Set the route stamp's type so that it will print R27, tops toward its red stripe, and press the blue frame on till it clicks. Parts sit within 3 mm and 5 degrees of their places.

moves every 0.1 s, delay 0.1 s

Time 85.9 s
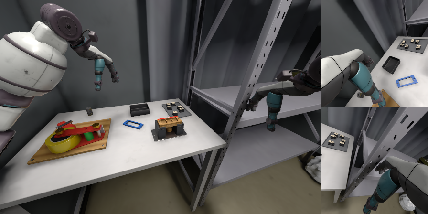C529 R601561347501600500520500598119t521486652i530630654m506630655e656566244 L432538386500600500481500402119t522514652i530370654m506370654e362562308

hold
Ri499500500m500498500
Ri497500500m500476498
Ri494500500m501446482
Ri493500499m502433454
Rm502452448
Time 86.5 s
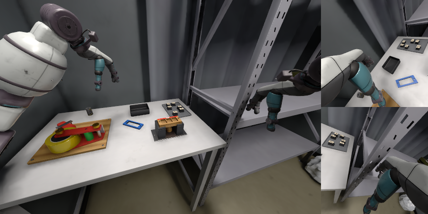C529 R601561347501600500519500598102t521486652i525629653m506589645e656566244 L432538386500600500481500402119t522514652i530370654m506370654e362562308

Rm502479463
hold
Rm500498492
Ri499499500m500500494
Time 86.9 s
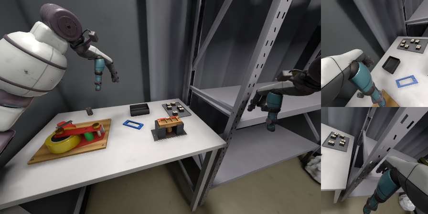C529 R601561347501600500519500598083t521486652i522625654m508554598e656566244 L432538386500600500481500402119t522514652i530370654m506370654e362562308

R501500491t500503501i499496500 L504495504e502493503
R501499478t500507501i500493500 L509486509e505482508
R497497464t500510501i500493499 L514478513e507473511
R489496456t500511501i500493499 L516475515e509467512
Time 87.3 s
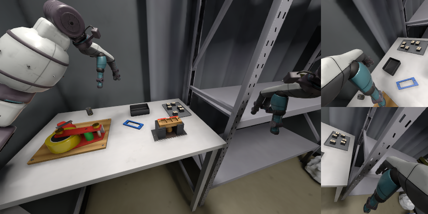C529 R601560341501600500519500598074t522491653i521617656m508555593e658565240 L434535388500600499481499402119t522514652i530370654m506370654e363558309

R475496459t500510500i500493499 L517474517e509465511
R461496468t500510500i500492500 L516474518e514471513
R450496480t500511500i500490500e493493527 L515475519
R446495491499502500500t500511500i500489500e491480538 L516476520
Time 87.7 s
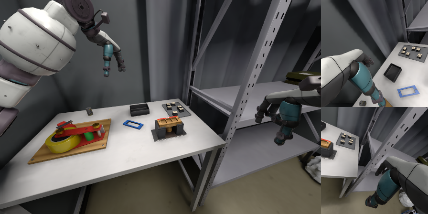C529 R588559325501600501520499598056t522505653i522607655m508555593e660563234 L441523396500600499481499402119t522514652i530370654m506370654e368545316

R445495500499504501500t500511500i500489500e487471546 L516476519
R446494507499505501500t500510500i500489500e483465550 L516474517
R447494513499506501500t500510500i501489500e479462552 L515476515
R448494518499507500500t500509500i501494500e475457552 L513481514
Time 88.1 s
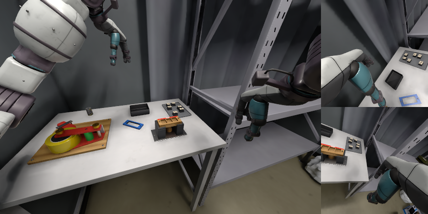C529 R565557326500600500526500597036t522517653i522594655m508554593e654552252 L448513403500600499481499402119t522514652i530370654m506370654e379537323

R450494523500510500500t500510500i501495500e468451551 L508488510
R452493528500514500500t500499500i500499500e463446549 L503494504
R455493531500518501500t500509498i501487498m500500498e459444545
R459493534501521500500t500501500i500499500m500500501e453441540
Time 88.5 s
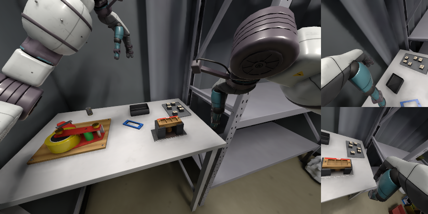C529 R545554336500600499542501591026t521525654i523588655m508554593e641531274 L451508406500600499481499402119t522514652i530370654m506370654e385532326

R467493531501519500500t500504500i500499500m500500501e456449531
R475496524501515500500t500506499i500496499m500500501e463462522
R486497516501510500500t501519496i502482496m500500496e477476512
Rt500499500i500501500m500500499e490488504
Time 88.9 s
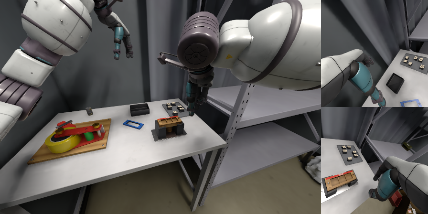C529 R532552348500600500564500577015t522532652i523581654m508554593e623510288 L451508406500600500481500402119t522514652i530370654m506370654e385532326

R500500500t500495502i499508502m500500501
Rt499491502
hold
R499500501t500499500 B503503500
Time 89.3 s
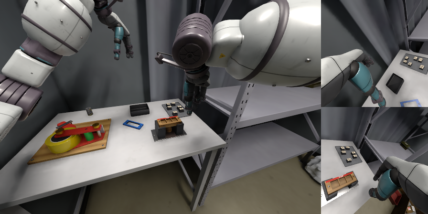C529 R531552349500600500566500576018t521531653i523584655m509554593e620507289 L451508406500600500481500402119t522514652i530370654m506370654e384532326

B509510500
B516518500
B522525500
B524527500
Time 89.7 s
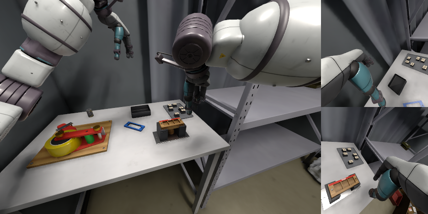C529 R531552349500600501565499576019t521530653i523585655m509554593e621508289 L451508406499600500481500402119t522514652i530370654m506370654e385532325

B522525500
B516518500
L503497496 B508509500
hold
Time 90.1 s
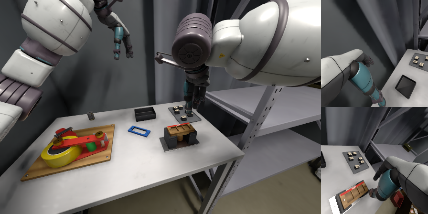C529 R531552349501600500565500576019t521530653i523585655m509554593e621507288 L451509406500600499481499402119t522514652i530370654m506370654e386532324

hold
hold
hold
hold
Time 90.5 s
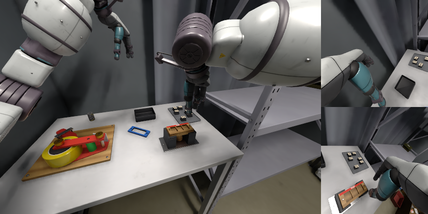C529 R531552349500600500565500576019t521530653i523585655m509554593e620508290 L451508406500600500481500402119t522514652i530370654m506370654e384532326

hold
hold
hold
hold
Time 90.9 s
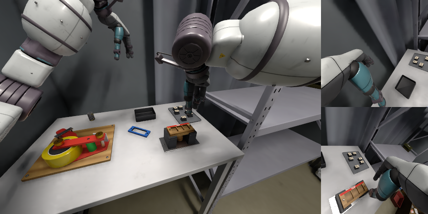C529 R531552349500600500565500576019t521530653i523585655m509554593e620508289 L451508406500600500481500402119t522514652i530370654m506370654e384532326

hold
R501503514500503500500e494488500
R502506528500507500500e486476501
R502508541500510500500e479476506
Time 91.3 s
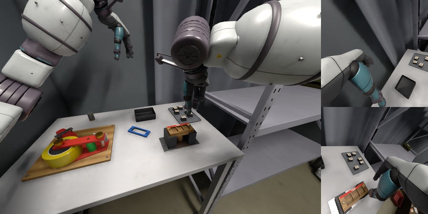C529 R531553351500600500567500575019t521530653i523585655m509554593e619506289 L451508406500600500481500402119t522514652i530370654m506370654e384532326

R503510549500512500500e476490514
R504511553500513500500e474502520
R504513554501513500500
R504513553501513500500
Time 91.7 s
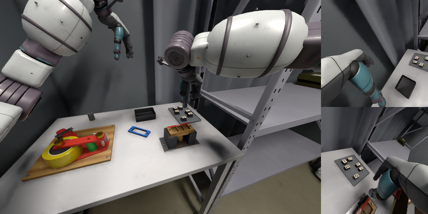C529 R533557373500600499580501561019t521530653i523585655m509554593e609501295 L451508406500600500481500402119t522514652i530370654m506370654e384533326

R504512553501513500500
R504511553502513500500
R503512554502513499500
R503513554501513499500
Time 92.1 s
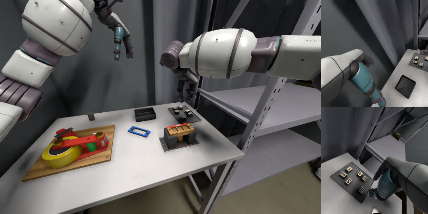C529 R535562395500600499590501544019t521530653i523585655m509554593e596506304 L451508406500600500481500402119t522514652i530370654m506370654e384533326

R503515553501513500500
R504516551502513500500
R504519548502512499500
R502520538502510499500
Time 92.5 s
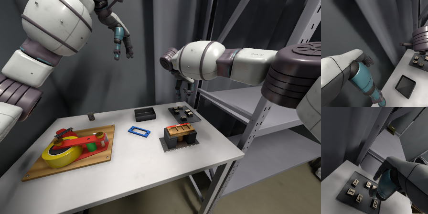C529 R537568417499600499596501526019t521530653i523585655m509554593e576513314 L451508406500600500481500402119t522514652i530370654m506370654e384533326

R501521528502507499500
R501520516501504499500
R500519507
R500513501
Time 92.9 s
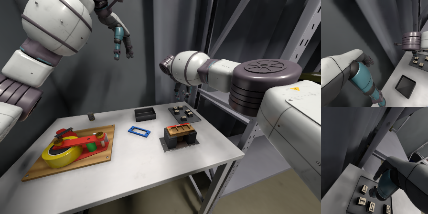C529 R537576428500600499598500517019t521530653i523585655m509554593e559522319 L451508406500600500481500402119t522514652i530370654m506370654e385532326

R501505500
R501500500501500500500
R499500500
hold
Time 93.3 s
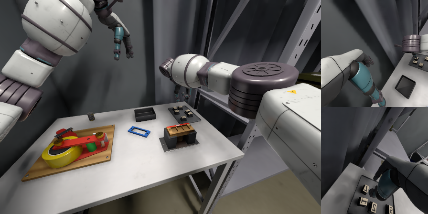C529 R537579428500600500598500517019t521530653i523585655m509554593e559523319 L451508406500600500481500402119t522514652i530370654m506370654e384533326

hold
hold
R499512503t500501500i500499500
R499522505
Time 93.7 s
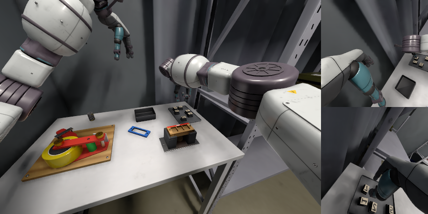C529 R537579428500600500598500517019t521530653i523585655m509554593e559523319 L451508406500600500481500402119t522514652i530370654m506370654e384533326

R498523505500501500500t500501500e494520503
R499515504e496515502
R499511501e499510501
R500508500
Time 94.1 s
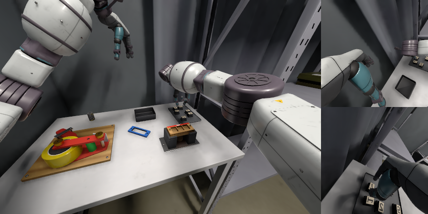C529 R537587430500600500599500516017t521531653i523584655m509554593e556530320 L451508406500600500481500402119t522514652i530370654m506370654e384532326

R500508499
R500509500
R500510500
R500509500
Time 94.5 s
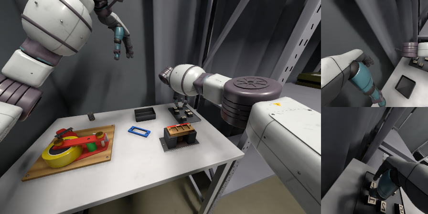C529 R537591430500600500599500517017t521531653i523584655m509554593e557532320 L451508406500600500481500402119t522514652i530370654m506370654e384532326

R500505500
hold
R500500500
hold
Rt500502500i500498500
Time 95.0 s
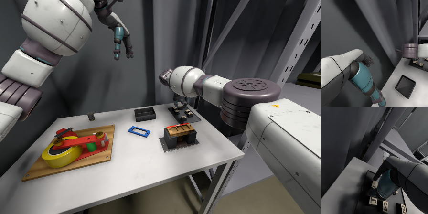C529 R537593430500600500599500517017t521531653i523584655m509554593e557533320 L451508406500600500481500402119t522514652i530370654m506370654e385532326

Rt500505500i500495500
Rt500505500i500494500
Rt500505500i501494500
Rt500504499i501495499
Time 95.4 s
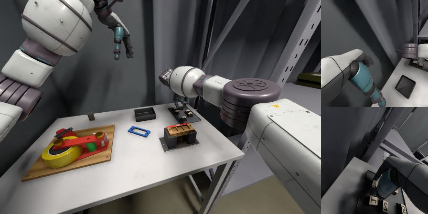C529 R537593430500600500599500517013t522535653i523581655m509554593e557533320 L451508406500600500481500402119t522514652i530370654m506370654e384532326

Rt501513496i502486496m500500497
Rt502523493i503478492m500499496
Rt503525492i504476491
Rt503526492i505475491m500500496
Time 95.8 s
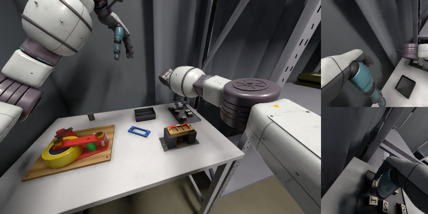C529 R537593430500600500599500517010t521536653i523578655m509554590e557533320 L451508406500600500481500402119t522514652i530370654m506370654e384532326

Rm500500496
Rm500500496
Ri502475491m500500496
hold
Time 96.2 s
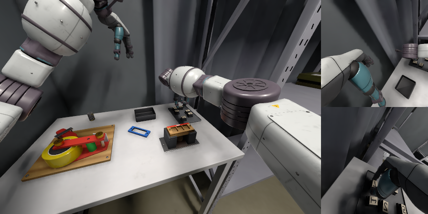C529 R537593430500600500599500517009t520537653i526578655m509554585e557533320 L451508406500600500481500402119t522514652i530370654m506370654e384532326

R500497500t505525492m500500496
R500486500501500501500
R500473499501501502500m500501497
R499460493501507502500
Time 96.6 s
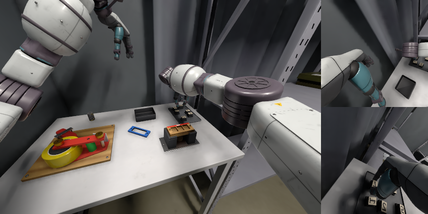C529 R537591430500600501599500517009t521536653i524578655m509554581e557532320 L451508406500600500481500402119t522514652i530370654m506370654e385532326

R497454485501514502500
R493453476501522501500t505526492m500501499
R491458470501528501500
R489467465501528501500e494467493
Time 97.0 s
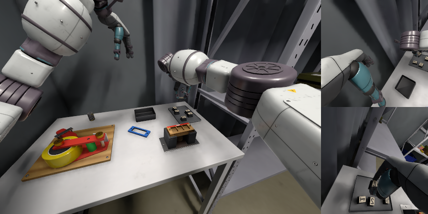C529 R535570423497600504600503492010t521536653i524578655m509556579e557523319 L451508406500600500481500402119t522514652i530370654m506370654e384532326

R490475463501526501500e498453490
R490482458501525501500e504450486
R488490451500524501500e512461486
R487495448500523501500e519468486
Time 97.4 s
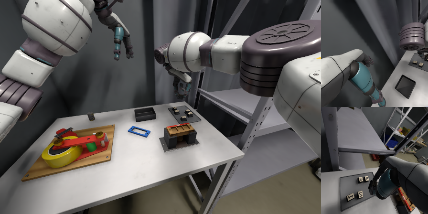C529 R530561406498600509590506456010t522536653i524578655m509556579e558506315 L451508406500600500481500402119t522514652i530370654m506370654e385533326

R487500447500522501500e522477488
R487501447500522500500e523484489
R486502446500522500500e524489490
R485501447500522501500e522489490
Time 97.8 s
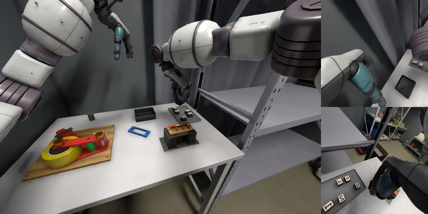C529 R524561384501599513571508430010t522536653i524578655m509556579e567494309 L451508406500600500481500402119t522514652i530370654m506370654e384532326

R486500447500521501500e521488489
R486501447500521500500e521489488
R485501448501521500500e519488488
R487504454500519500500e514491491
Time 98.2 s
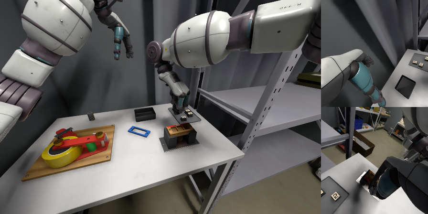C529 R518561362506599516547511412010t522536653i524578655m509556579e577489304 L451508406500600500481500402119t522514652i530370654m506370654e385533326

R490508464499515501500e512496494
R494514478498510501500e508502498
R497517490
R499514497
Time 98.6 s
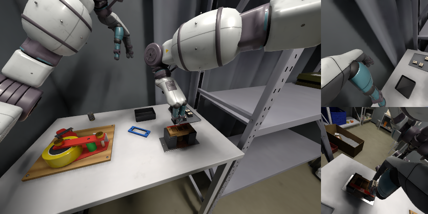C529 R515565349508599515529512405010t522536653i524578655m509556579e582486301 L451508406500600500481500402119t522514652i530370654m506370654e384532326

R500507500
hold
hold
hold
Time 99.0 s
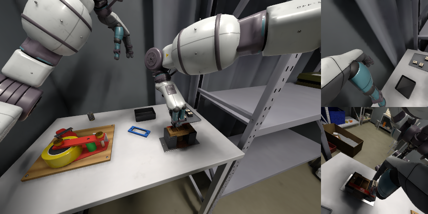C529 R515568348508599514529511405010t522536653i524578655m509556579e582487302 L451508406500600500481500402119t522514652i530370654m506370654e385532326

hold
hold
R500507500502503502500t506526491i504476491
R500513500504505504500
R501512499503504503500
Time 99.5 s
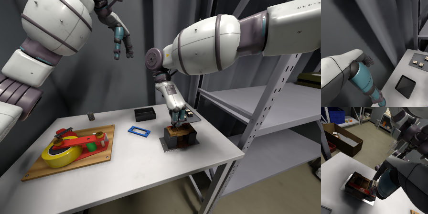C529 R514569349507599515528512405010t522536653i524578655m509556579e583488302 L451508406500600500481500402119t522514652i530370654m506370654e385532326

R501506499
R500503500
R499503500t503525492i503475491
R498503497
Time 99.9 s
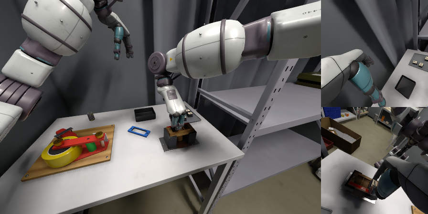C529 R514572348505598517524516404010t524537653i525579655m509556579e586489302 L451508406500600500481500402119t522514652i530370654m506370654e384532326

R498502495499500501500
R499502498496500503500
R501503502492500504500
R502504504490500505500
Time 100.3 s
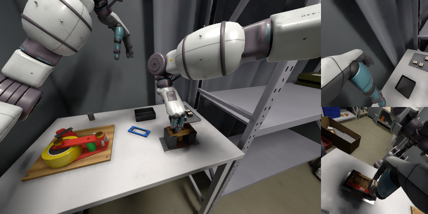C529 R514573347503599515524514404010t524537653i524579655m509556579e586491302 L451508406500600500481500402119t522514652i530370654m506370654e385532326

R502505505491500505500
R502505504495500503500
R501503502498500501500
hold
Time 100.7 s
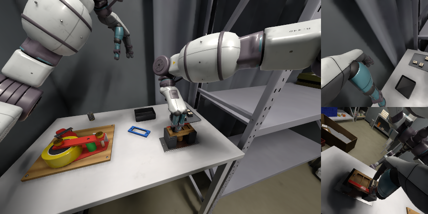C529 R514575348497600503523504403010t523537653i524579655m509556579e587497304 L451508406500600500481500402119t522514652i530370654m506370654e384532326

R500501500
hold
hold
Rt501513497i501487497
Rt501500500i500499500
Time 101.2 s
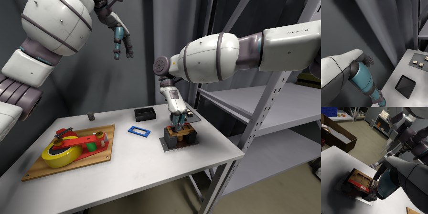C529 R514575349497600503523503403010t523537653i524579655m509556579e587497305 L451508406500600500481500402119t522514652i530370654m506370654e385532326

Rt500499500i500501500
hold
Ri500501500
Rt501500500i500501500
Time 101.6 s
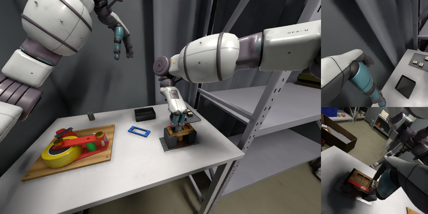C529 R514575349497600503523503403013t523534653i524580655m509556579e587497305 L451508406500600500481500402119t522514652i530370654m506370654e385532326

Rt500496500i499506500m500500501
Rt500495500i499507500m500499506
Rt499496500i498508500m500498509
Rt499499500i499505500m500498509
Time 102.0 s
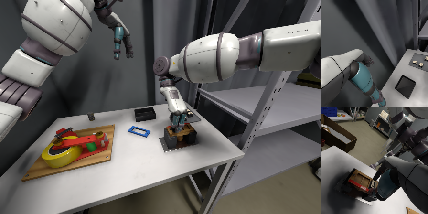C529 R514575349497600503523503403019t522530653i523585655m509555583e587497305 L451508406500600500481500402119t522514652i530370654m506370654e385532326

Ri499500500m500500507
Ri500498500m500500503
R500499500m500500503
Rm500500502
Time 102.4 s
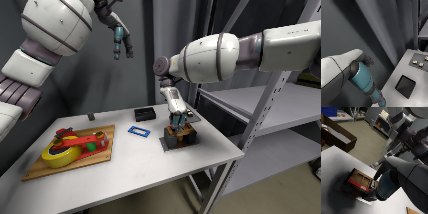C529 R514575349497600503523503403020t522530653i522587655m509554590e587497305 L451508406500600500481500402119t522514652i530370654m506370654e385532326

R500492500i500499500e498493498
R500479500m500501501e497486495
R505471508500493500500t500499500i500501500
R512473520499482499500i500501500
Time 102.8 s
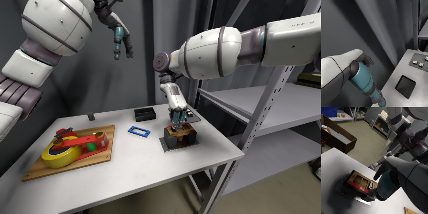C529 R515569349497600503524504403020t522530653i522586655m509554592e586494304 L451508406500600500481500402119t522514652i530370654m506370654e384532326

R519484532499473499500
R522495539500468499500e485502506
R524502541500466499500e484495503
R525503540500465498500e486493501
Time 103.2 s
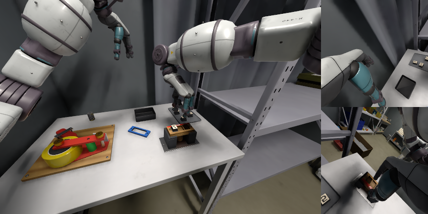C529 R523563362497600500560502420021t522529653i523587655m509554593e581494305 L451508406500600500481500402119t522514652i530370654m506370654e384532326

R525502540501465498500e493496500
R525503540502465499500
R525504541502465499500
R525506542502465499500
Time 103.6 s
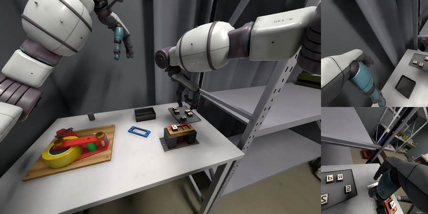C529 R534564379498600498591501459021t522529653i523587655m509554593e578493306 L451508406500600500481500402119t522514652i530370654m506370654e385533326

R526509543502465499500e512501496
R527513543503465499500e516503496
R524517538503470499500e517507497
R519521529502477500500
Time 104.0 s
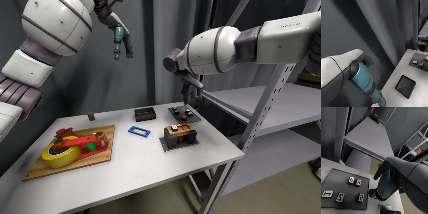C529 R544568397500600498600501508021t522529653i523587655m509554593e583494305 L451508406500600500481500402119t522514652i530370654m506370654e385533326

R512522519502486500500
R505520510502493500500
R501515503
R500508500
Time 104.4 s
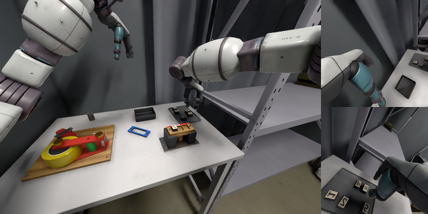C529 R549577404500600499597500526021t522529653i523587655m509554593e587499305 L451508406500600500481500402119t522514652i530370654m506370654e384532326

R500503500
hold
hold
hold
R500512503
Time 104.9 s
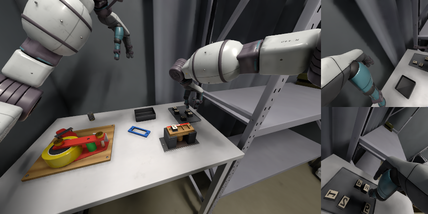C529 R549578404500600500597500526021t522529653i523587655m509554593e587500306 L451508406500600500481500402119t522514652i530370654m506370654e384532326

R499523505500501500500
R499528504
R500524503
R500521501
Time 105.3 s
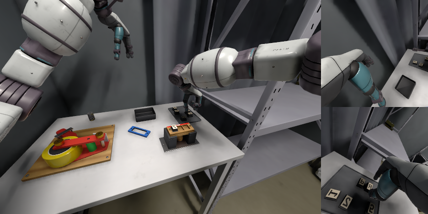C529 R549586405500600500597500525021t522529653i523587655m509554593e586504308 L451508406500600500481500402119t522514652i530370654m506370654e385532326

R500517499
R500510499
R500503500
hold
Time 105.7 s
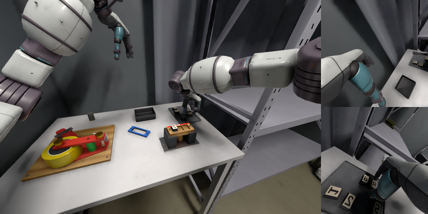C529 R549593406500600500597500525021t522529653i523587655m509554593e586508309 L451508406500600500481500402119t522514652i530370654m506370654e384532326

hold
Rt499504500i500496500
Rt500506500i501494500
hold
Rt500505500i500494500
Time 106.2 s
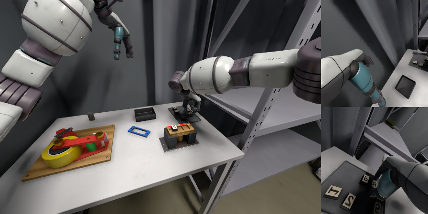C529 R548593406500600500597500525015t521533653i523583655m509554593e586508309 L451508406500600500481500402119t522514652i530370654m506370654e385532326

Rt500504500i500495500
Rt500501500i500498500
Rt501510497i502490497m500500498
Rt502519494i503481494m500499496
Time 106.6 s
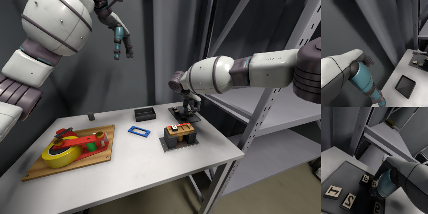C529 R549593406500600500597500525012t521535654i523580655m509554593e586508309 L451508406500600500481500402119t522514652i530370654m506370654e385532326

Rt502526491i504476491
Rm500500496
Ri504475491m500500496
Rt503525492m500500496
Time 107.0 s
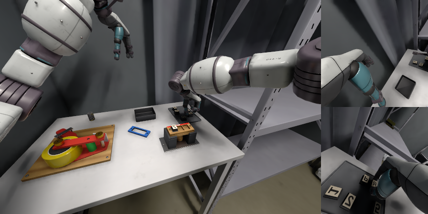C529 R549593406500600500597500525009t521537653i523579655m509554588e586508309 L451508406500600500481500402119t522514652i530370654m506370654e385532326

Rm500500496
hold
Rm500500496
R500493500500500499500
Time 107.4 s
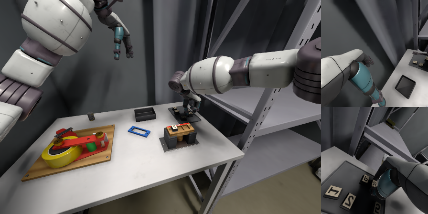C529 R549593406500600500597500525009t521537653i523579655m509554583e586508309 L451508406500600500481500402119t522514652i530370654m506370654e385532326

R500479500499500498500t504525492m500500497
R497465496499495498500e498477493
R494455489499486497500m500501498
R492454479499477497500
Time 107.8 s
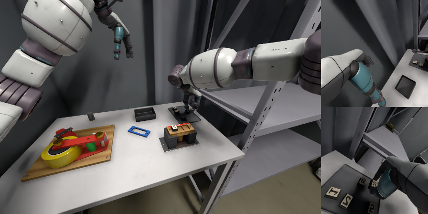C529 R548583404503600499595498530009t521537653i523579655m509554580e586503307 L451508406500600500481500402119t522514652i530370654m506370654e385532326

R490459472498471497500
R488468468499467498500e541486473
R486475466499465498500e547498473
R486485462499465498500e549509474
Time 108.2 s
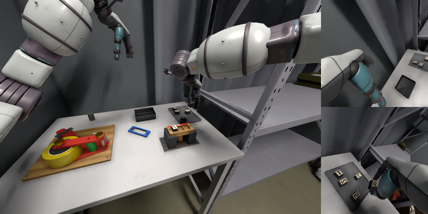C529 R543567393508600500573494568009t521537653i523579655m509555579e598491297 L451508406500600500481500402119t522514652i530370654m506370654e385533326

R484492459500465498500e545510474
R484498456501466498500e544510472
R483500455501466498500e543520475
R483502454501465499500e541524475
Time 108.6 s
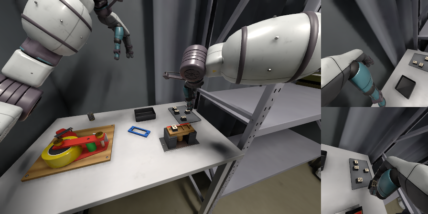C529 R536563375512599506530490595009t521537653i523579655m509555579e616494286 L451508406500600500481500402119t522514652i530370654m506370654e385532326

R484503455501465499500
R485504459500469499500
R487509467499475500500
R492514478499483501500
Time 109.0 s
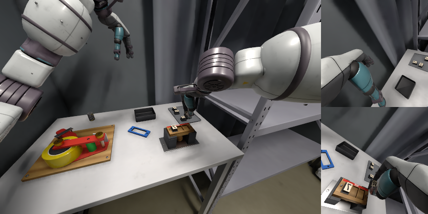C529 R529564357511598514483488598009t521537653i523579655m509555579e631502276 L451508406500600500481500402119t522514652i530370654m506370654e384533326

R497518490499491502500
R499516498
hold
R500503500
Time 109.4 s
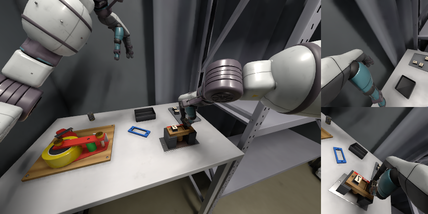C529 R528571353508599514472489595009t521537653i523579655m509555579e636507273 L451508406500600500481500402119t522514652i530370654m506370654e384533326

hold
R500500500
hold
hold
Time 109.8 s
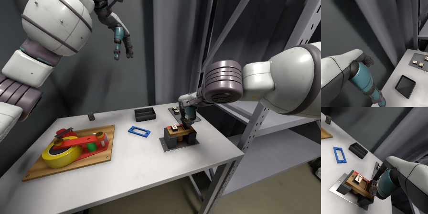C529 R528571353508599514472489595009t521537653i523579655m509555579e636508273 L451508406500600500481500402119t522514652i530370654m506370654e384533326

hold
hold
R501501498500503500500
R502503497501505500500e498495500
R501503498
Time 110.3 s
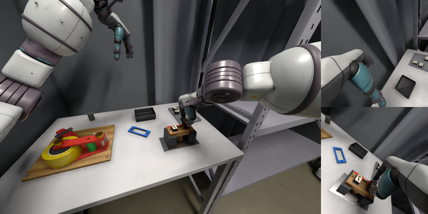C529 R528571353508599514473489596009t521537653i523579655m509555579e636507273 L451508406500600500481500402119t522514652i530370654m506370654e384533326

R500503499
R500504500
R500505499
R498503497
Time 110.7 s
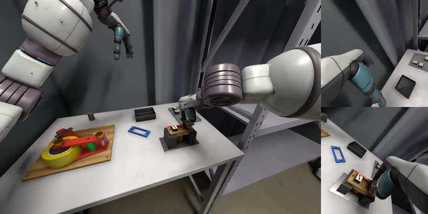C529 R528572352508599514476488596009t521537653i523579655m509555579e636507273 L451508406500600500481500402119t522514652i530370654m506370654e385532326

R497501495499500500500
R498501498496500502500
R501503501492500504500
R503504503490500505500
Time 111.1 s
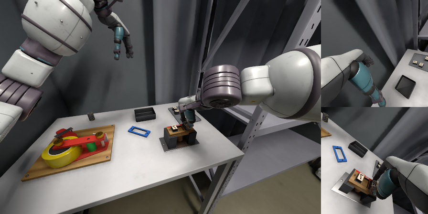C529 R528573351507599512476490597009t521538653i523579655m509555579e636507273 L451508406500600500481500402119t522514652i530370654m506370654e385532326

R502504503491500505500
R502504502494500504500
R501503501
hold
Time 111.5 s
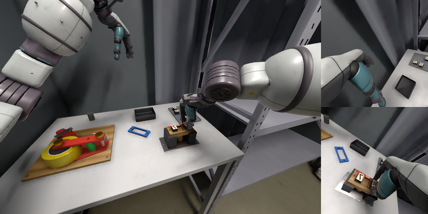C529 R528575352501600501476500597009t521538653i523579655m509555579e636509273 L451508406500600500481500402119t522514652i530370654m506370654e384532326

R500500500
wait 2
Rt502513497i502487497
Rt499500500i500499500
Rt500499500i500501500
hold
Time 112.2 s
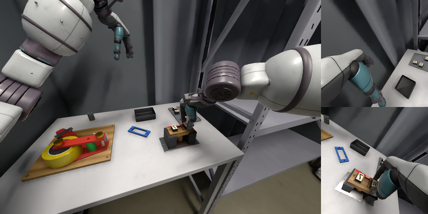C529 R528575352500600500476500597010t521537653i523580655m509555579e637509273 L451508406500600500481500402119t522514652i530370654m506370654e385532326

Rt501500500i500501500
Rt501500500
Rt500495500i499504500m500500501
Rt500494500i499505500m500499507
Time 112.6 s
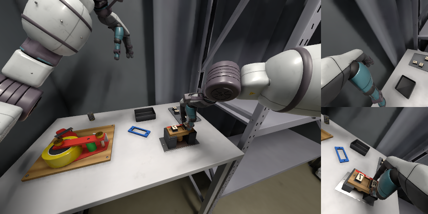C529 R528575352500600500476500597013t521535653i523582655m509555579e637509273 L451508406500600500481500402119t522514652i530370654m506370654e385532326

Rt500495500i499506500m500498509
Rt501499500i500503500m500499509
Ri500500499m500500503
Ri500498500m500500503
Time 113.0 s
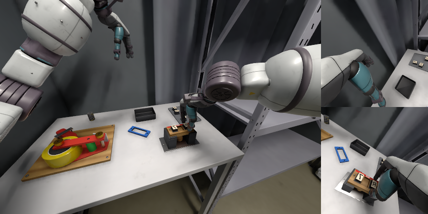C529 R528575352500600500476500597020t521530653i522587655m509553586e637509273 L451508406500600500481500402119t522514652i530370654m506370654e385532326

Rm500500503
hold
Rm500501502
R500499500m499501502
R500491500
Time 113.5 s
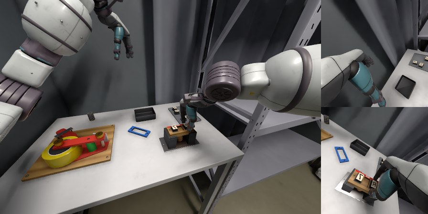C529 R528575352500600500476500597019t521530653i522586655m509553591e637509273 L451508406500600500481500402119t522514652i530370654m506370654e384532326

R500479500
R500472508500507500500t500499500i500501500e492482501
R499473521500517500500
R499482533500526499500
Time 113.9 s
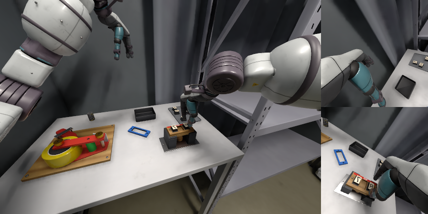C529 R528568354500600500480500598019t521530653i522586655m508554593e635506273 L451508406500600500481500402119t522514652i530370654m506370654e384532326

R498494540500531499500
R499502543500534499500e458486534
R499504543500535499500e455488534
R499503543501535499500e452491534
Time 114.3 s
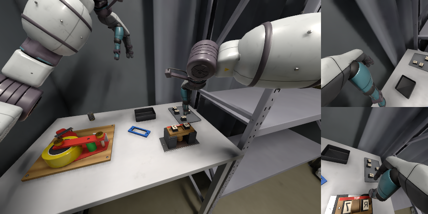C529 R528563369500600499522501597021t521529653i522587655m508554593e621499284 L451508406500600500481500402119t522514652i530370654m506370654e385532326

R499503543501535499500e451496533
R499504544501535499500e448500533
R499507544501534499500
R498510546501534499500
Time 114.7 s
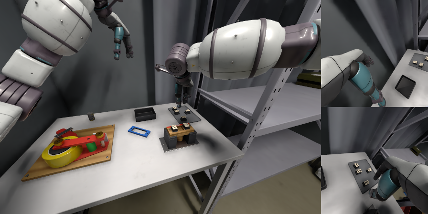C529 R528564387499600499567501574021t521529653i522587655m508554593e601497298 L451508406500600500481500402119t522514652i530370654m506370654e385532326

R499516548500533498500
R499520543500528498500
R499522533501521499500
R500522521501513499500
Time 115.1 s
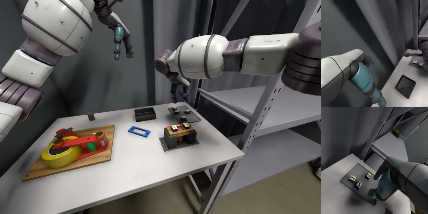C529 R528570406499600499593501536021t521529653i522587655m508554593e577505311 L451508406500600500481500402119t522514652i530370654m506370654e385532326

R501520510501506499500
R500515503
R500508500
R500503500
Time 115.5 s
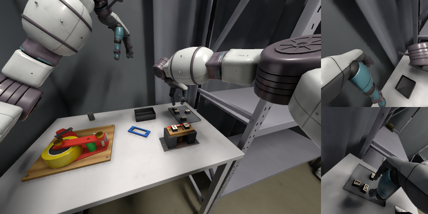C529 R528578412500600499597500524021t521529653i522587655m508554593e569511315 L451508406500600500481500402119t522514652i530370654m506370654e384532326

hold
R500501500
hold
R500500500500501500500
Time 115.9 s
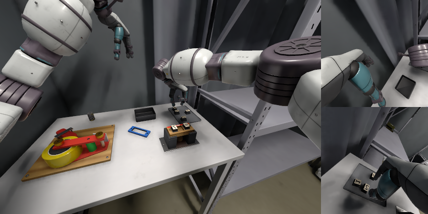C529 R528579412500600500597500525021t521529653i522587655m508554593e570511315 L451508406500600500481500402119t522514652i530370654m506370654e385532326

hold
R500500500
R500506501
R500517504500501500500
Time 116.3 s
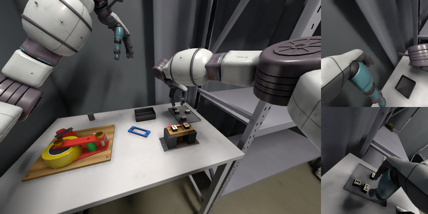C529 R528579412500600500597500524021t521529653i522587655m508554593e569512315 L451508406500600500481500402119t522514652i530370654m506370654e385532326

R500524505
R500525504
R500522502
R500518500
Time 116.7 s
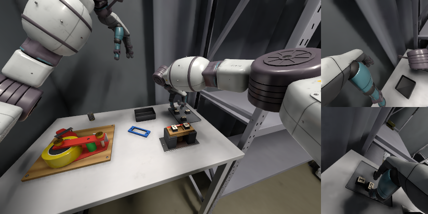C529 R528588414500600499597500523021t521529653i522587655m508554593e568517316 L451508406500600500481500402119t522514652i530370654m506370654e385532326

R500513499
hold
hold
hold
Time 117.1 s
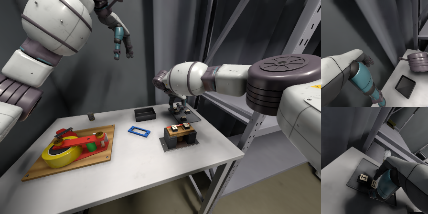C529 R528593414500600500597500523021t521529653i522587655m508554593e568520317 L451508406500600500481500402119t522514652i530370654m506370654e384532326

hold
Rt500502500i500497500
Rt500505500i501494500
Ri501493500
Rt500504500i501493500
Rt500504500i500494500
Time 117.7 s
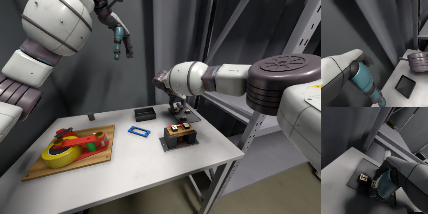C529 R528592414500600500597500523014t521533653i523582655m508554593e568519317 L451508406500600500481500402119t522514652i530370654m506370654e385532326

Rt500500499i500498500
Rt501509498i501490497m500500498
Rt502519494i503481493m501499496
Rt502526492i504475490
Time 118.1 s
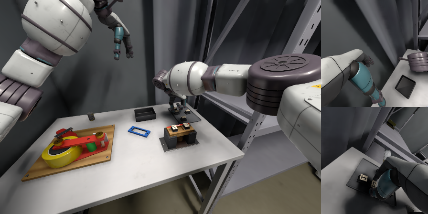C529 R528592414500600500597500523012t521534653i523579655m508554593e568519317 L451508406500600500481500402119t522514652i530370654m506370654e385532326

Ri504477491m500500496
Rt503526492i504476491m500500496
Rm500500496
Rm500500496
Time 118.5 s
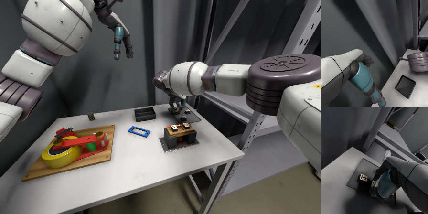C529 R528592414500600500597500523010t520535653i524577654m509554587e568519317 L451508406500600500481500402119t522514652i530370654m506370654e385532326

R500498500
R500486500500500499500i504477492m500500496
R499471499499499498500
R498459492498491497500m500500497
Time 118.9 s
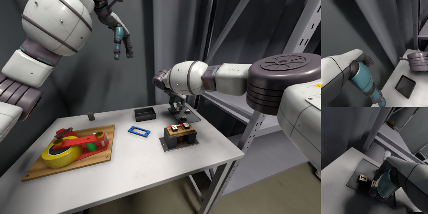C529 R528590414501600500597499523010t521535653i524577654m509554583e568518317 L451508406500600500481500402119t522514652i530370654m506370654e384532326

R497455483498481497500i504476491m500501498
R498457474499473497500e536460479
R498464467499468498500m500502498e546462473
R497472462499465498500
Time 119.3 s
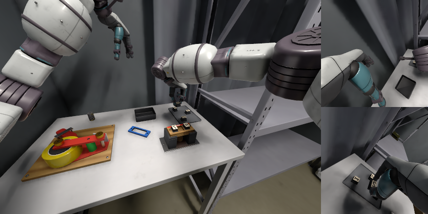C529 R527573407506600498589496546010t521535653i524577655m509555580e576505311 L451508406500600500481500402119t522514652i530370654m506370654e385532326

R496480457499465498500
R495489452500465497500
R495496448500465498500
R495500445500465498500
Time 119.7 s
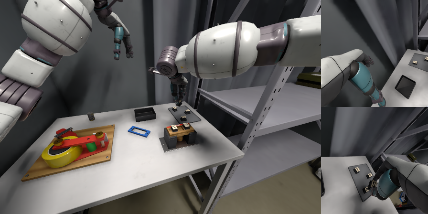C529 R525564389511599503555492583011t521535653i523577655m509556578e597494299 L451508406500600500481500402119t522514652i530370654m506370654e385532326

R495501444500465498500e552510469
R495501444501465499500e553520469
R495503446501466499500e549522469
R497506455500471500500e539516471
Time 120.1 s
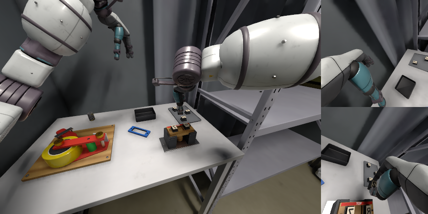C529 R523564366512599511506489599011t521535653i523577655m509556578e619497286 L451508406500600500481500402119t522514652i530370654m506370654e385533326

R497511466499478501500e528514478
R498515481498488501500e516514490
R499518493498495501500e507514499
R500513499e502508501
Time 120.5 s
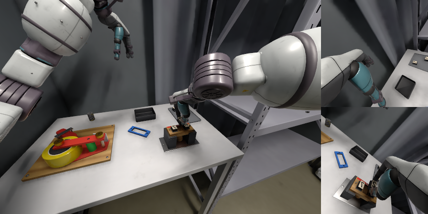C529 R521567352509598515474488596011t521535653i523577655m509556578e631503277 L451508406500600500481500402119t522514652i530370654m506370654e384533326

R500506500
R500501500t505525492
hold
hold
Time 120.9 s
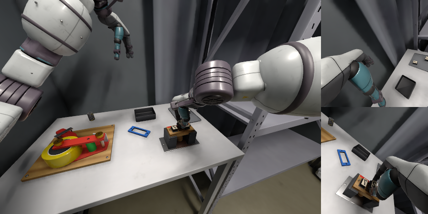C529 R521571351508599514472489595011t521535653i523577655m509556578e631505277 L451508406500600500481500402119t522514652i530370654m506370654e385532326

hold
hold
R500502499500502500500
R500504499501503500500
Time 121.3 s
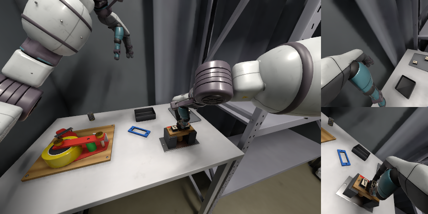C529 R521571351508599514473489596011t522536653i523577655m509556578e631505277 L451508406500600500481500402119t522514652i530370654m506370654e385532326

R499505499
R499505500
R499503497500501500500
R498502495
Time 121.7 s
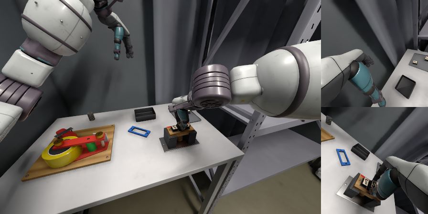C529 R521573351508599514475488596011t522536653i523577655m509556578e631506278 L451508406500600500481500402119t522514652i530370654m506370654e385532326

R499501497496500502500
R500503501492500504500
R502504504490500505500
R502505504491500505500
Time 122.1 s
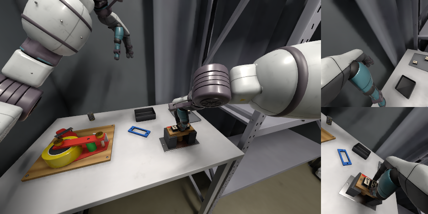C529 R521573350506599509476492597010t521536652i523578655m509556578e631507278 L451508406500600500481500402119t522514652i530370654m506370654e385532326

R502504503494500504500
hold
R500501501
hold
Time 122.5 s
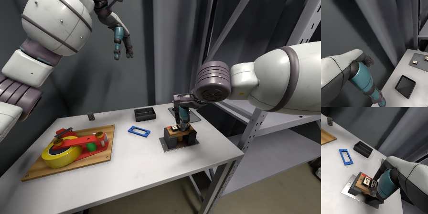C529 R521575351501600500476500597010t521536652i523578655m509556578e632509278 L451508406500600500481500402119t522514652i530370654m506370654e384532326

R500501500
hold
Rt503519495i503481494
Rt501506499i501494499
Rt500499500i500501500
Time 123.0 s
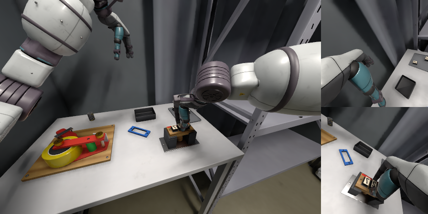C529 R521575351501600500476500597011t521536653i523578655m509556578e632509278 L451508406500600500481500402119t522514652i530370654m506370654e385532326

hold
Ri500501500
Rt501500500i500501500
Rt500498500i499503500
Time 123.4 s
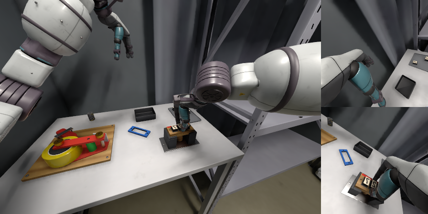C529 R521575351501600500476500597014t521533653i523579655m509556578e632509278 L451508406500600500481500402119t522514652i530370654m506370654e385532326

Rt501495500i499507500m500499504
Ri499508500m500498509
Rt500498500i499508500m500498509
Rt500501500i500503500m500499509
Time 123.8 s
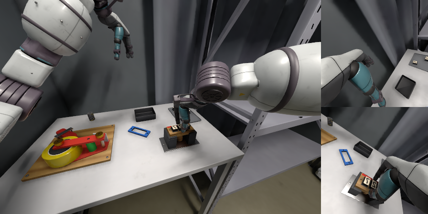C529 R521575351501600500476500597021t522529653i522586655m509554585e632509278 L451508406500600500481500402119t522514652i530370654m506370654e385532326

Ri500499500m500500503
R500499500m500500503
Ri500498500m500501503
R500497500
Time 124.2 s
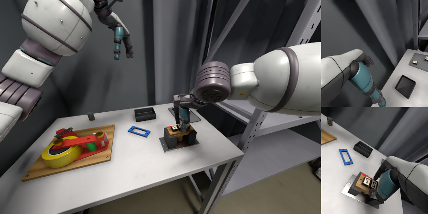C529 R521575351501600500476500597020t522530653i522587655m509554590e632509278 L451508406500600500481500402119t522514652i530370654m506370654e385532326

R500490500e498492498
R499482500e498489497
R495475501e495486499
R491473503e492485502
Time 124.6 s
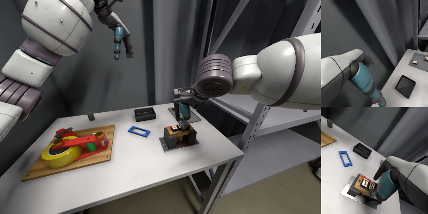C529 R521570351501600500476500597019t522530653i523586655m509555593e632506277 L451508406500600500481500402119t522514652i530370654m506370654e385532326

R486478504e488486506
R485486505
R490494504
hold
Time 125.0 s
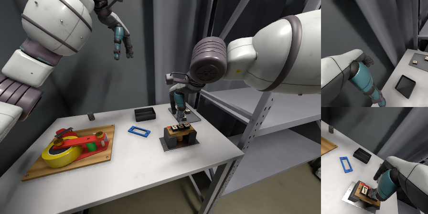C529 R516561353501600500476500597019t522530653i523586655m509555593e628501279 L451508406500600500481500402119t522514652i530370654m506370654e385532326

hold
hold
hold
R499500500t499495501i499506501
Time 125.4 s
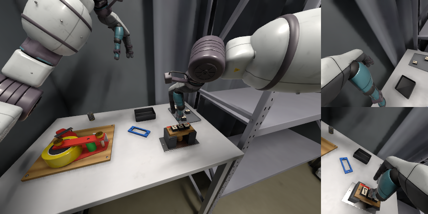C529 R515561353501600500476500597019t522530653i523586655m509555593e627501280 L451508406500600500481500402119t522514652i530370654m506370654e384532326

Rt499482503i498520503
Rt500469502i499532501
Rt500465498i500532497
Rt501473496i501523495
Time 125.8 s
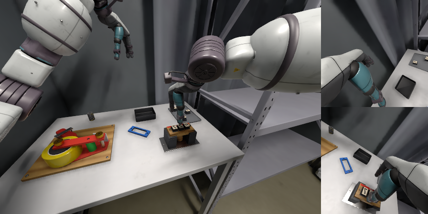C529 R515561353501600500476500597056t521507656i521613657m509555593e627501280 L451508406500600500481500402119t522514652i530370654m506370654e385532326

hold
hold
hold
hold
R498500501i500499500
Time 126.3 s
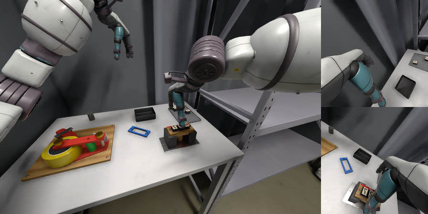C529 R515561353501600500476500597083t522486652i522625654m509555593e627501280 L451508406500600500481500402119t522514652i530370654m506370654e385532326

R489501504500505500500t500503501i500496500
R477503508499511500500t500507501i500493500
R463505511499516500500t500510501i500494499
R455506514500520499500t500511500i500494498e444482535
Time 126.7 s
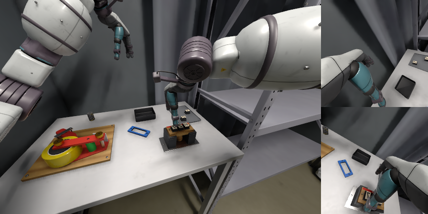C529 R509562355500600499487501599074t522491653i522616656m509555593e621499285 L451508406500600500481500402119t522514652i530370654m506370654e384532326

R452507515500522499500t499510500i499494499e435483536
R452507515500521500500t499510500i499492500e435489533
R453512514500519500500t500511500i500490496e436496530
R456516514500517500500t500510499i501489491e438500526
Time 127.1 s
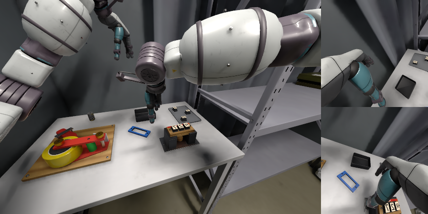C529 R489565361500600498518502598056t521504653i521607655m509555593e597494299 L451508406500600500481500402119t522514652i530370654m506370654e385532326

R460522513500514500500t501510493i502490486
R466525511500510500500t502511485i502493487
R476525507500506500500t502510482i501497492
R486523504500504500500t501505489i501498494
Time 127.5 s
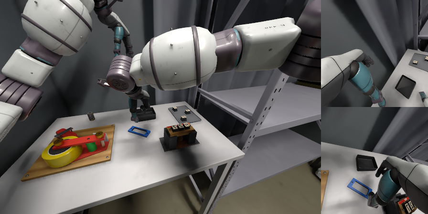C529 R473574366500600497536503593034t523520643i524593639m509555593e573496308 L451508406500600500481500402119t522514652i530370654m506370654e385532326

R493522502t500502497i500501500
R497522501501501501500t500504500i500497500m500500499
R499521501t500500499i500499499m499500500
R499517500t500501500i500498499
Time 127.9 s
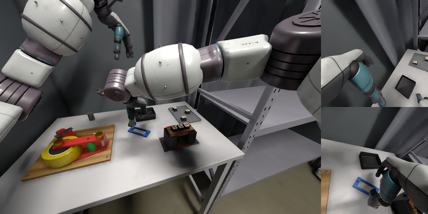C529 R470584367499600497538503592028t524524636i524592637m509555592e567501312 L451508406500600500481500402119t522514652i530370654m506370654e385532326

R500510500t501505500i501495498m500500497
R500504500t501510498i502491497m501499496
Rt500499497i500502499m500500501
Rm500500503
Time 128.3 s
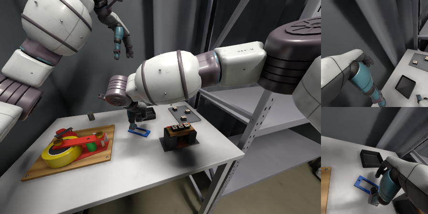C529 R470588367499600498538503592019t524531635i526585634m509554590e567504313 L451508406500600500481500402119t522514652i530370654m506370654e385532326

hold
hold
hold
R501510499
R501519499
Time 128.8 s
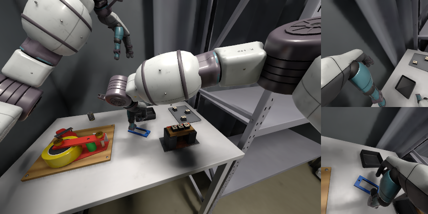C529 R470588367499600498538503592028t524524633i525592635m509554593e567504313 L451508406500600500481500402119t522514652i530370654m506370654e385532326

R500523499
R500521500
R500518500
R500514500
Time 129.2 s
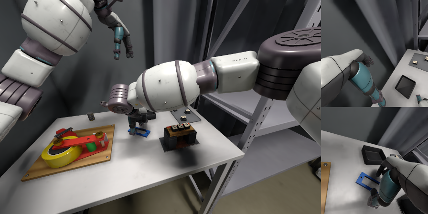C529 R470596367499600498538503592028t524524633i525592635m509554593e567509314 L451508406500600500481500402119t522514652i530370654m506370654e385532326

R500508499
hold
R500500500
hold
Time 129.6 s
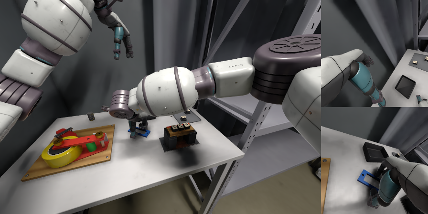C529 R470600367499600498538503592028t524524633i525592635m509554593e566511315 L451508406500600500481500402119t522514652i530370654m506370654e385532326

Rt500501500i500499500
Rt500504500i500495500
hold
Rt500504500i500495500
Rt500499500i500499500
Rt501506499i501494498m500500498
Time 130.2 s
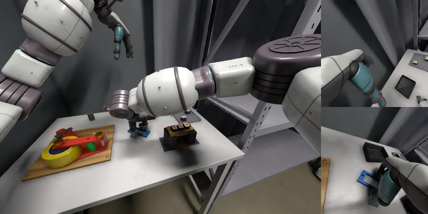C529 R470600367499600498538503592024t524527633i525588635m509554593e566511315 L451508406500600500481500402119t522514652i530370654m506370654e385532326

Rt502512497i502488496m500499496
Rt502517495i503484494
Rm500500496
Rt502519494i503483494m500500496
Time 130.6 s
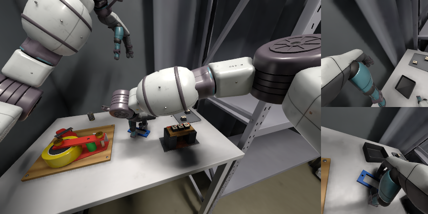C529 R470600367499600498538503592023t524527634i526587635m509554589e566511315 L451508406500600500481500402119t522514652i530370654m506370654e385532326

Rm500500496
Rm500500496
Ri502482493m500500496
R500500500
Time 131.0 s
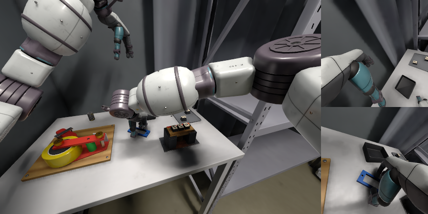C529 R470600367499600498538503592022t524528634i526587636m509554585e566511315 L451508406500600500481500402119t522514652i530370654m506370654e385532326

R500495500501500499500m500500496
R500488500502500498500
R499481500503500498500e496484496
R499474499503500498500i503483493m500502499e497479494
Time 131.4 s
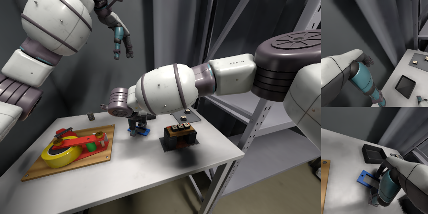C529 R470597367500600499538500592023t524528634i525587635m509554580e566509315 L451508406500600500481500402119t522514652i530370654m506370654e385532326

R500464499503500498500
R503457499502499497500
R512454496502494497500
R521457492503489498500e537486486
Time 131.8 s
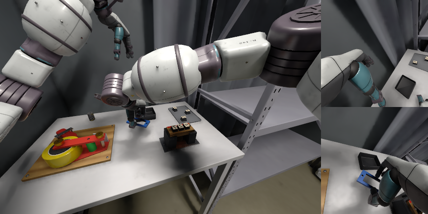C529 R471581367504600504537495593023t524528634i525587635m509556579e566500312 L451508406500600500481500402119t522514652i530370654m506370654e385533326

R532463489503486499500e553498485
R540471487502484499500e561500480
R545481486502482499500e564499474
R547491484503482499500e567502469
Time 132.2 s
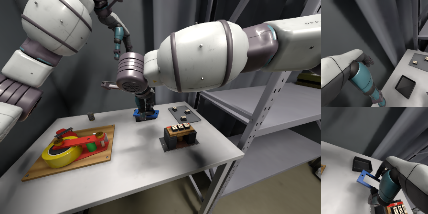C529 R485566362505599509516490598023t524528634i525587635m509556579e585495305 L451508406500600500481500402119t522514652i530370654m506370654e384532326

R549498483503483499500e567508466
R550503483503484499500e565513463
R550504484502484500500e563516459
R548505484502484500500e560519456
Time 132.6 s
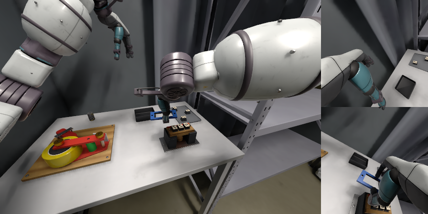C529 R506566355504599515490485598023t524528634i525587635m509556579e613498291 L451508406500600500481500402119t522514652i530370654m506370654e384532326

R540507487501487500500e549519461
R531511490500490500500e535516469
R517513495499494500500
R506514498
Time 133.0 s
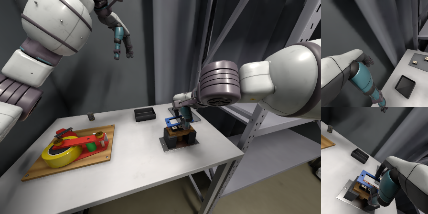C529 R521569350501598518473483595023t524528634i525587635m509556579e634506275 L451508406500600500481500402119t522514652i530370654m506370654e384532326

R501511500
hold
hold
R500500500
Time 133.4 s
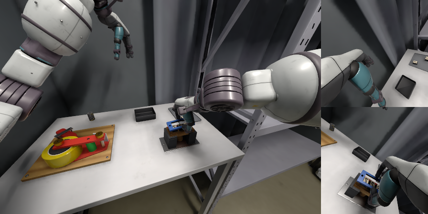C529 R522573350501599517472484595023t524528634i525587635m509556579e636508273 L451508406500600500481500402119t522514652i530370654m506370654e385532326

hold
hold
hold
R500503500500500501500
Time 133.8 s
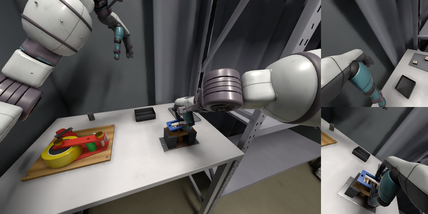C529 R522573350501599517472484595023t524528634i525587635m509556579e636508273 L451508406500600500481500402119t522514652i530370654m506370654e385532326

R501505500500500502500
R501506500
R501505500
R501503501500500501500
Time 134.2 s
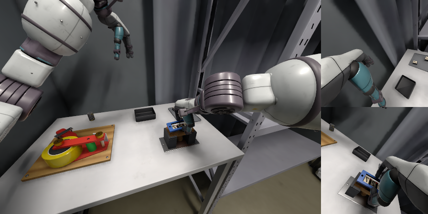C529 R522575350499599517472484595023t524528634i525587635m509556579e637510273 L451508406500600500481500402119t522514652i530370654m506370654e384532326

R502502502
R503502501499500503500
R502502501499500504500
R500502503498500503500
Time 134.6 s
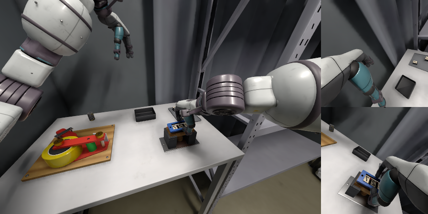C529 R523576350496599516473484595023t524528634i525587635m509556579e638512272 L451508406500600500481500402119t522514652i530370654m506370654e385532326

R498502505497500501500
R497503504493500499500
R498503502490500497500
R499504501490500496500
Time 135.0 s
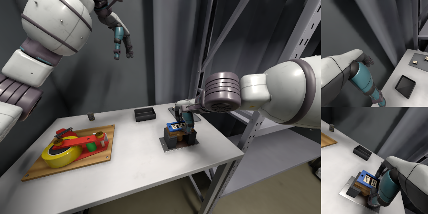C529 R522577351495600509473491596023t524528634i525587635m509556579e637512274 L451508406500600500481500402119t522514652i530370654m506370654e385532326

R500504500492500497500
R500504499494500499500e495495504
R500504500497500499500e496496503
R500503500
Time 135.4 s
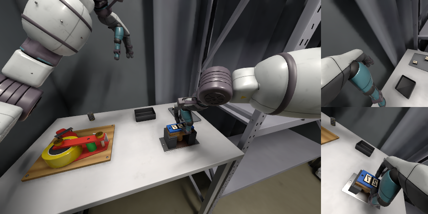C529 R522579351499600498473502596023t524528634i525587635m509556579e634509277 L451508406500600500481500402119t522514652i530370654m506370654e385533326

R500503500500500500500
hold
R500502499
R500503499t501521492i503480492
R500506500t502525489i504476489
R500511500t502526489
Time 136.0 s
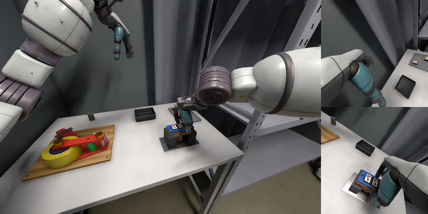C529 R522579351499600497473503596023t524528634i525588636m509556579e633509277 L451508406500600500481500402119t522514652i530370654m506370654e384532326

R500515500i505475489
R500518500t503526490i505475488
R500520500
R500521499
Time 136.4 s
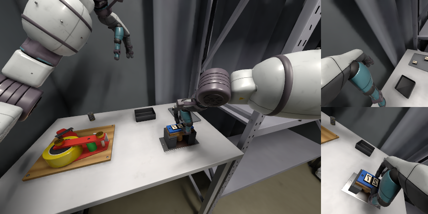C529 R522580352499600498473501596024t524528633i526588635m509556579e633510278 L451508406500600500481500402119t522514652i530370654m506370654e384533327

R500521500
R499520500
R499513500
R499507500
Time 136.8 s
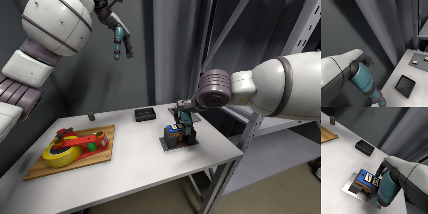C529 R522580352499600499473501596024t524528632i526589634m509556579e634511278 L451508406500600500481500402119t522514652i530370654m506370654e384533327

R499502500
R499498499e499495499
R499497499
R499496499
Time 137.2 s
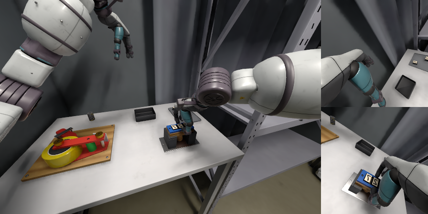C529 R522579351499600497473502596023t524528633i526588635m509556579e633509277 L451508406500600500481500402119t522514652i530370654m506370654e384532326

hold
hold
hold
R500502500
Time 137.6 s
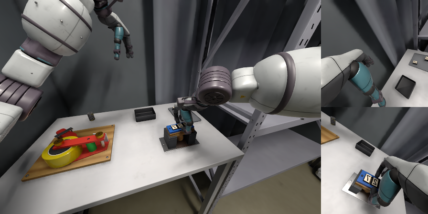C529 R522579351499600497473502596023t525528634i526588635m509556579e633509277 L451508406500600500481500402119t522514652i530370654m506370654e384532326

R500505500t501520493i502481492
Rt500507498i500493498
Rt500499500i501500500
R499503500i501501500
Rt501499500
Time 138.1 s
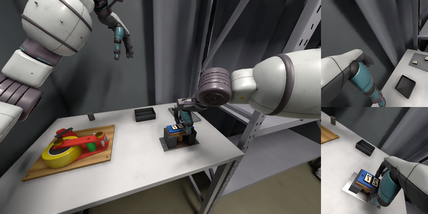C529 R522580351499600497473502596024t524528634i526588635m509556579e633509277 L451508406500600500481500402119t522514652i530370654m506370654e385533326

Rt501498500i500502500
R500502500t501496500i500503500
Rt499494503i498506502m500499504
Rt499496503i498504502m500500507
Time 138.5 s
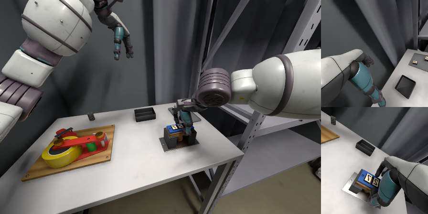C529 R522580351499600497473502596027t525525633i526590635m509556579e633510277 L451508406500600500481500402119t522514652i530370654m506370654e384532326

Rt499499501i498502501m500500507
Rm500500507
Rt500501499m500499506
R500499500m500499505
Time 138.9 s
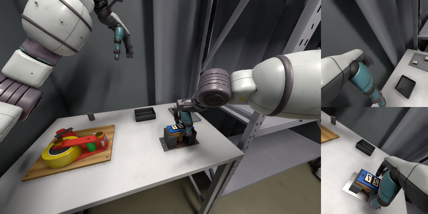C529 R522580351499600497473502596032t524522635i524594637m509555587e633510277 L451508406500600500481500402119t522514652i530370654m506370654e384532326

R500498500m500499503
R500497500m500500502
R500494500
R500489500t499499503i499501503
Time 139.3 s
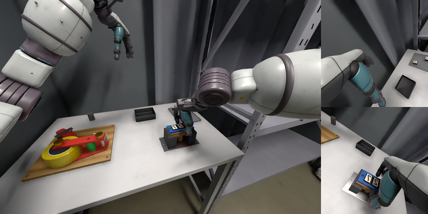C529 R522580351499600497473502596031t524522635i524594637m509554592e633509277 L451508406500600500481500402119t522514652i530370654m506370654e385532326

R500482500t498495509i498504508
R500476499t497493513i498506512
R500468497t499492514i498508514e500483492
R501462493t503494509i499506509e500479489
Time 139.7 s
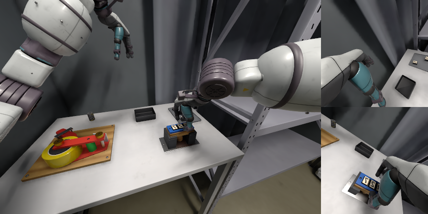C529 R522572351499600498473502596038t522518644i522599645m509555593e633507276 L451508406500600500481500402119t522514652i530370654m506370654e384532326

R502459486t503496505i500504505e504489489
R503461480i500501501e507499490
R504465476t500498500e508502490
R504469476e508505492
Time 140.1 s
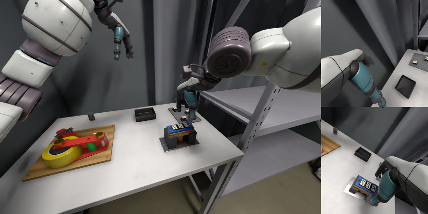C529 R523556345499600498473502596048t524511654i521606655m509555593e635502271 L451508406500600500481500402119t522514652i530370654m506370654e385533326

R503476480t497499500e506504494
R502484485t498500500e503498494
R501492492
hold
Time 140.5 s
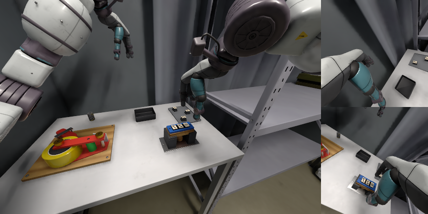C529 R524545337499600498473502596049t522510653i521605655m509555593e638502268 L451508406500600500481500402119t522514652i530370654m506370654e384532326

hold
hold
hold
hold
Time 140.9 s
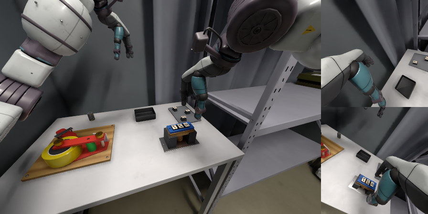C529 R524544336499600497473502596049t522510653i521605655m509555593e638502267 L451508406500600500481500402119t522514652i530370654m506370654e385532326

hold
hold
hold
hold
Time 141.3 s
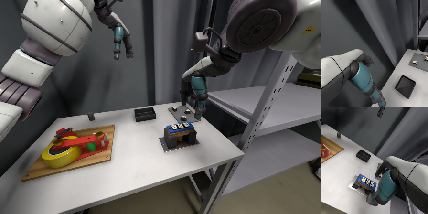C529 R524544336499600497473502596049t522510653i521605655m509555593e638502267 L451508406500600500481500402119t522514652i530370654m506370654e385532326

hold
hold
hold
hold
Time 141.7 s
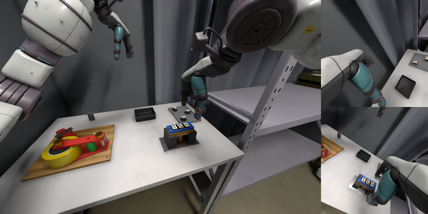C529 R524544336499600497473502596049t522510653i521605655m509555593e638502267 L451508406500600500481500402119t522514652i530370654m506370654e385532326

done
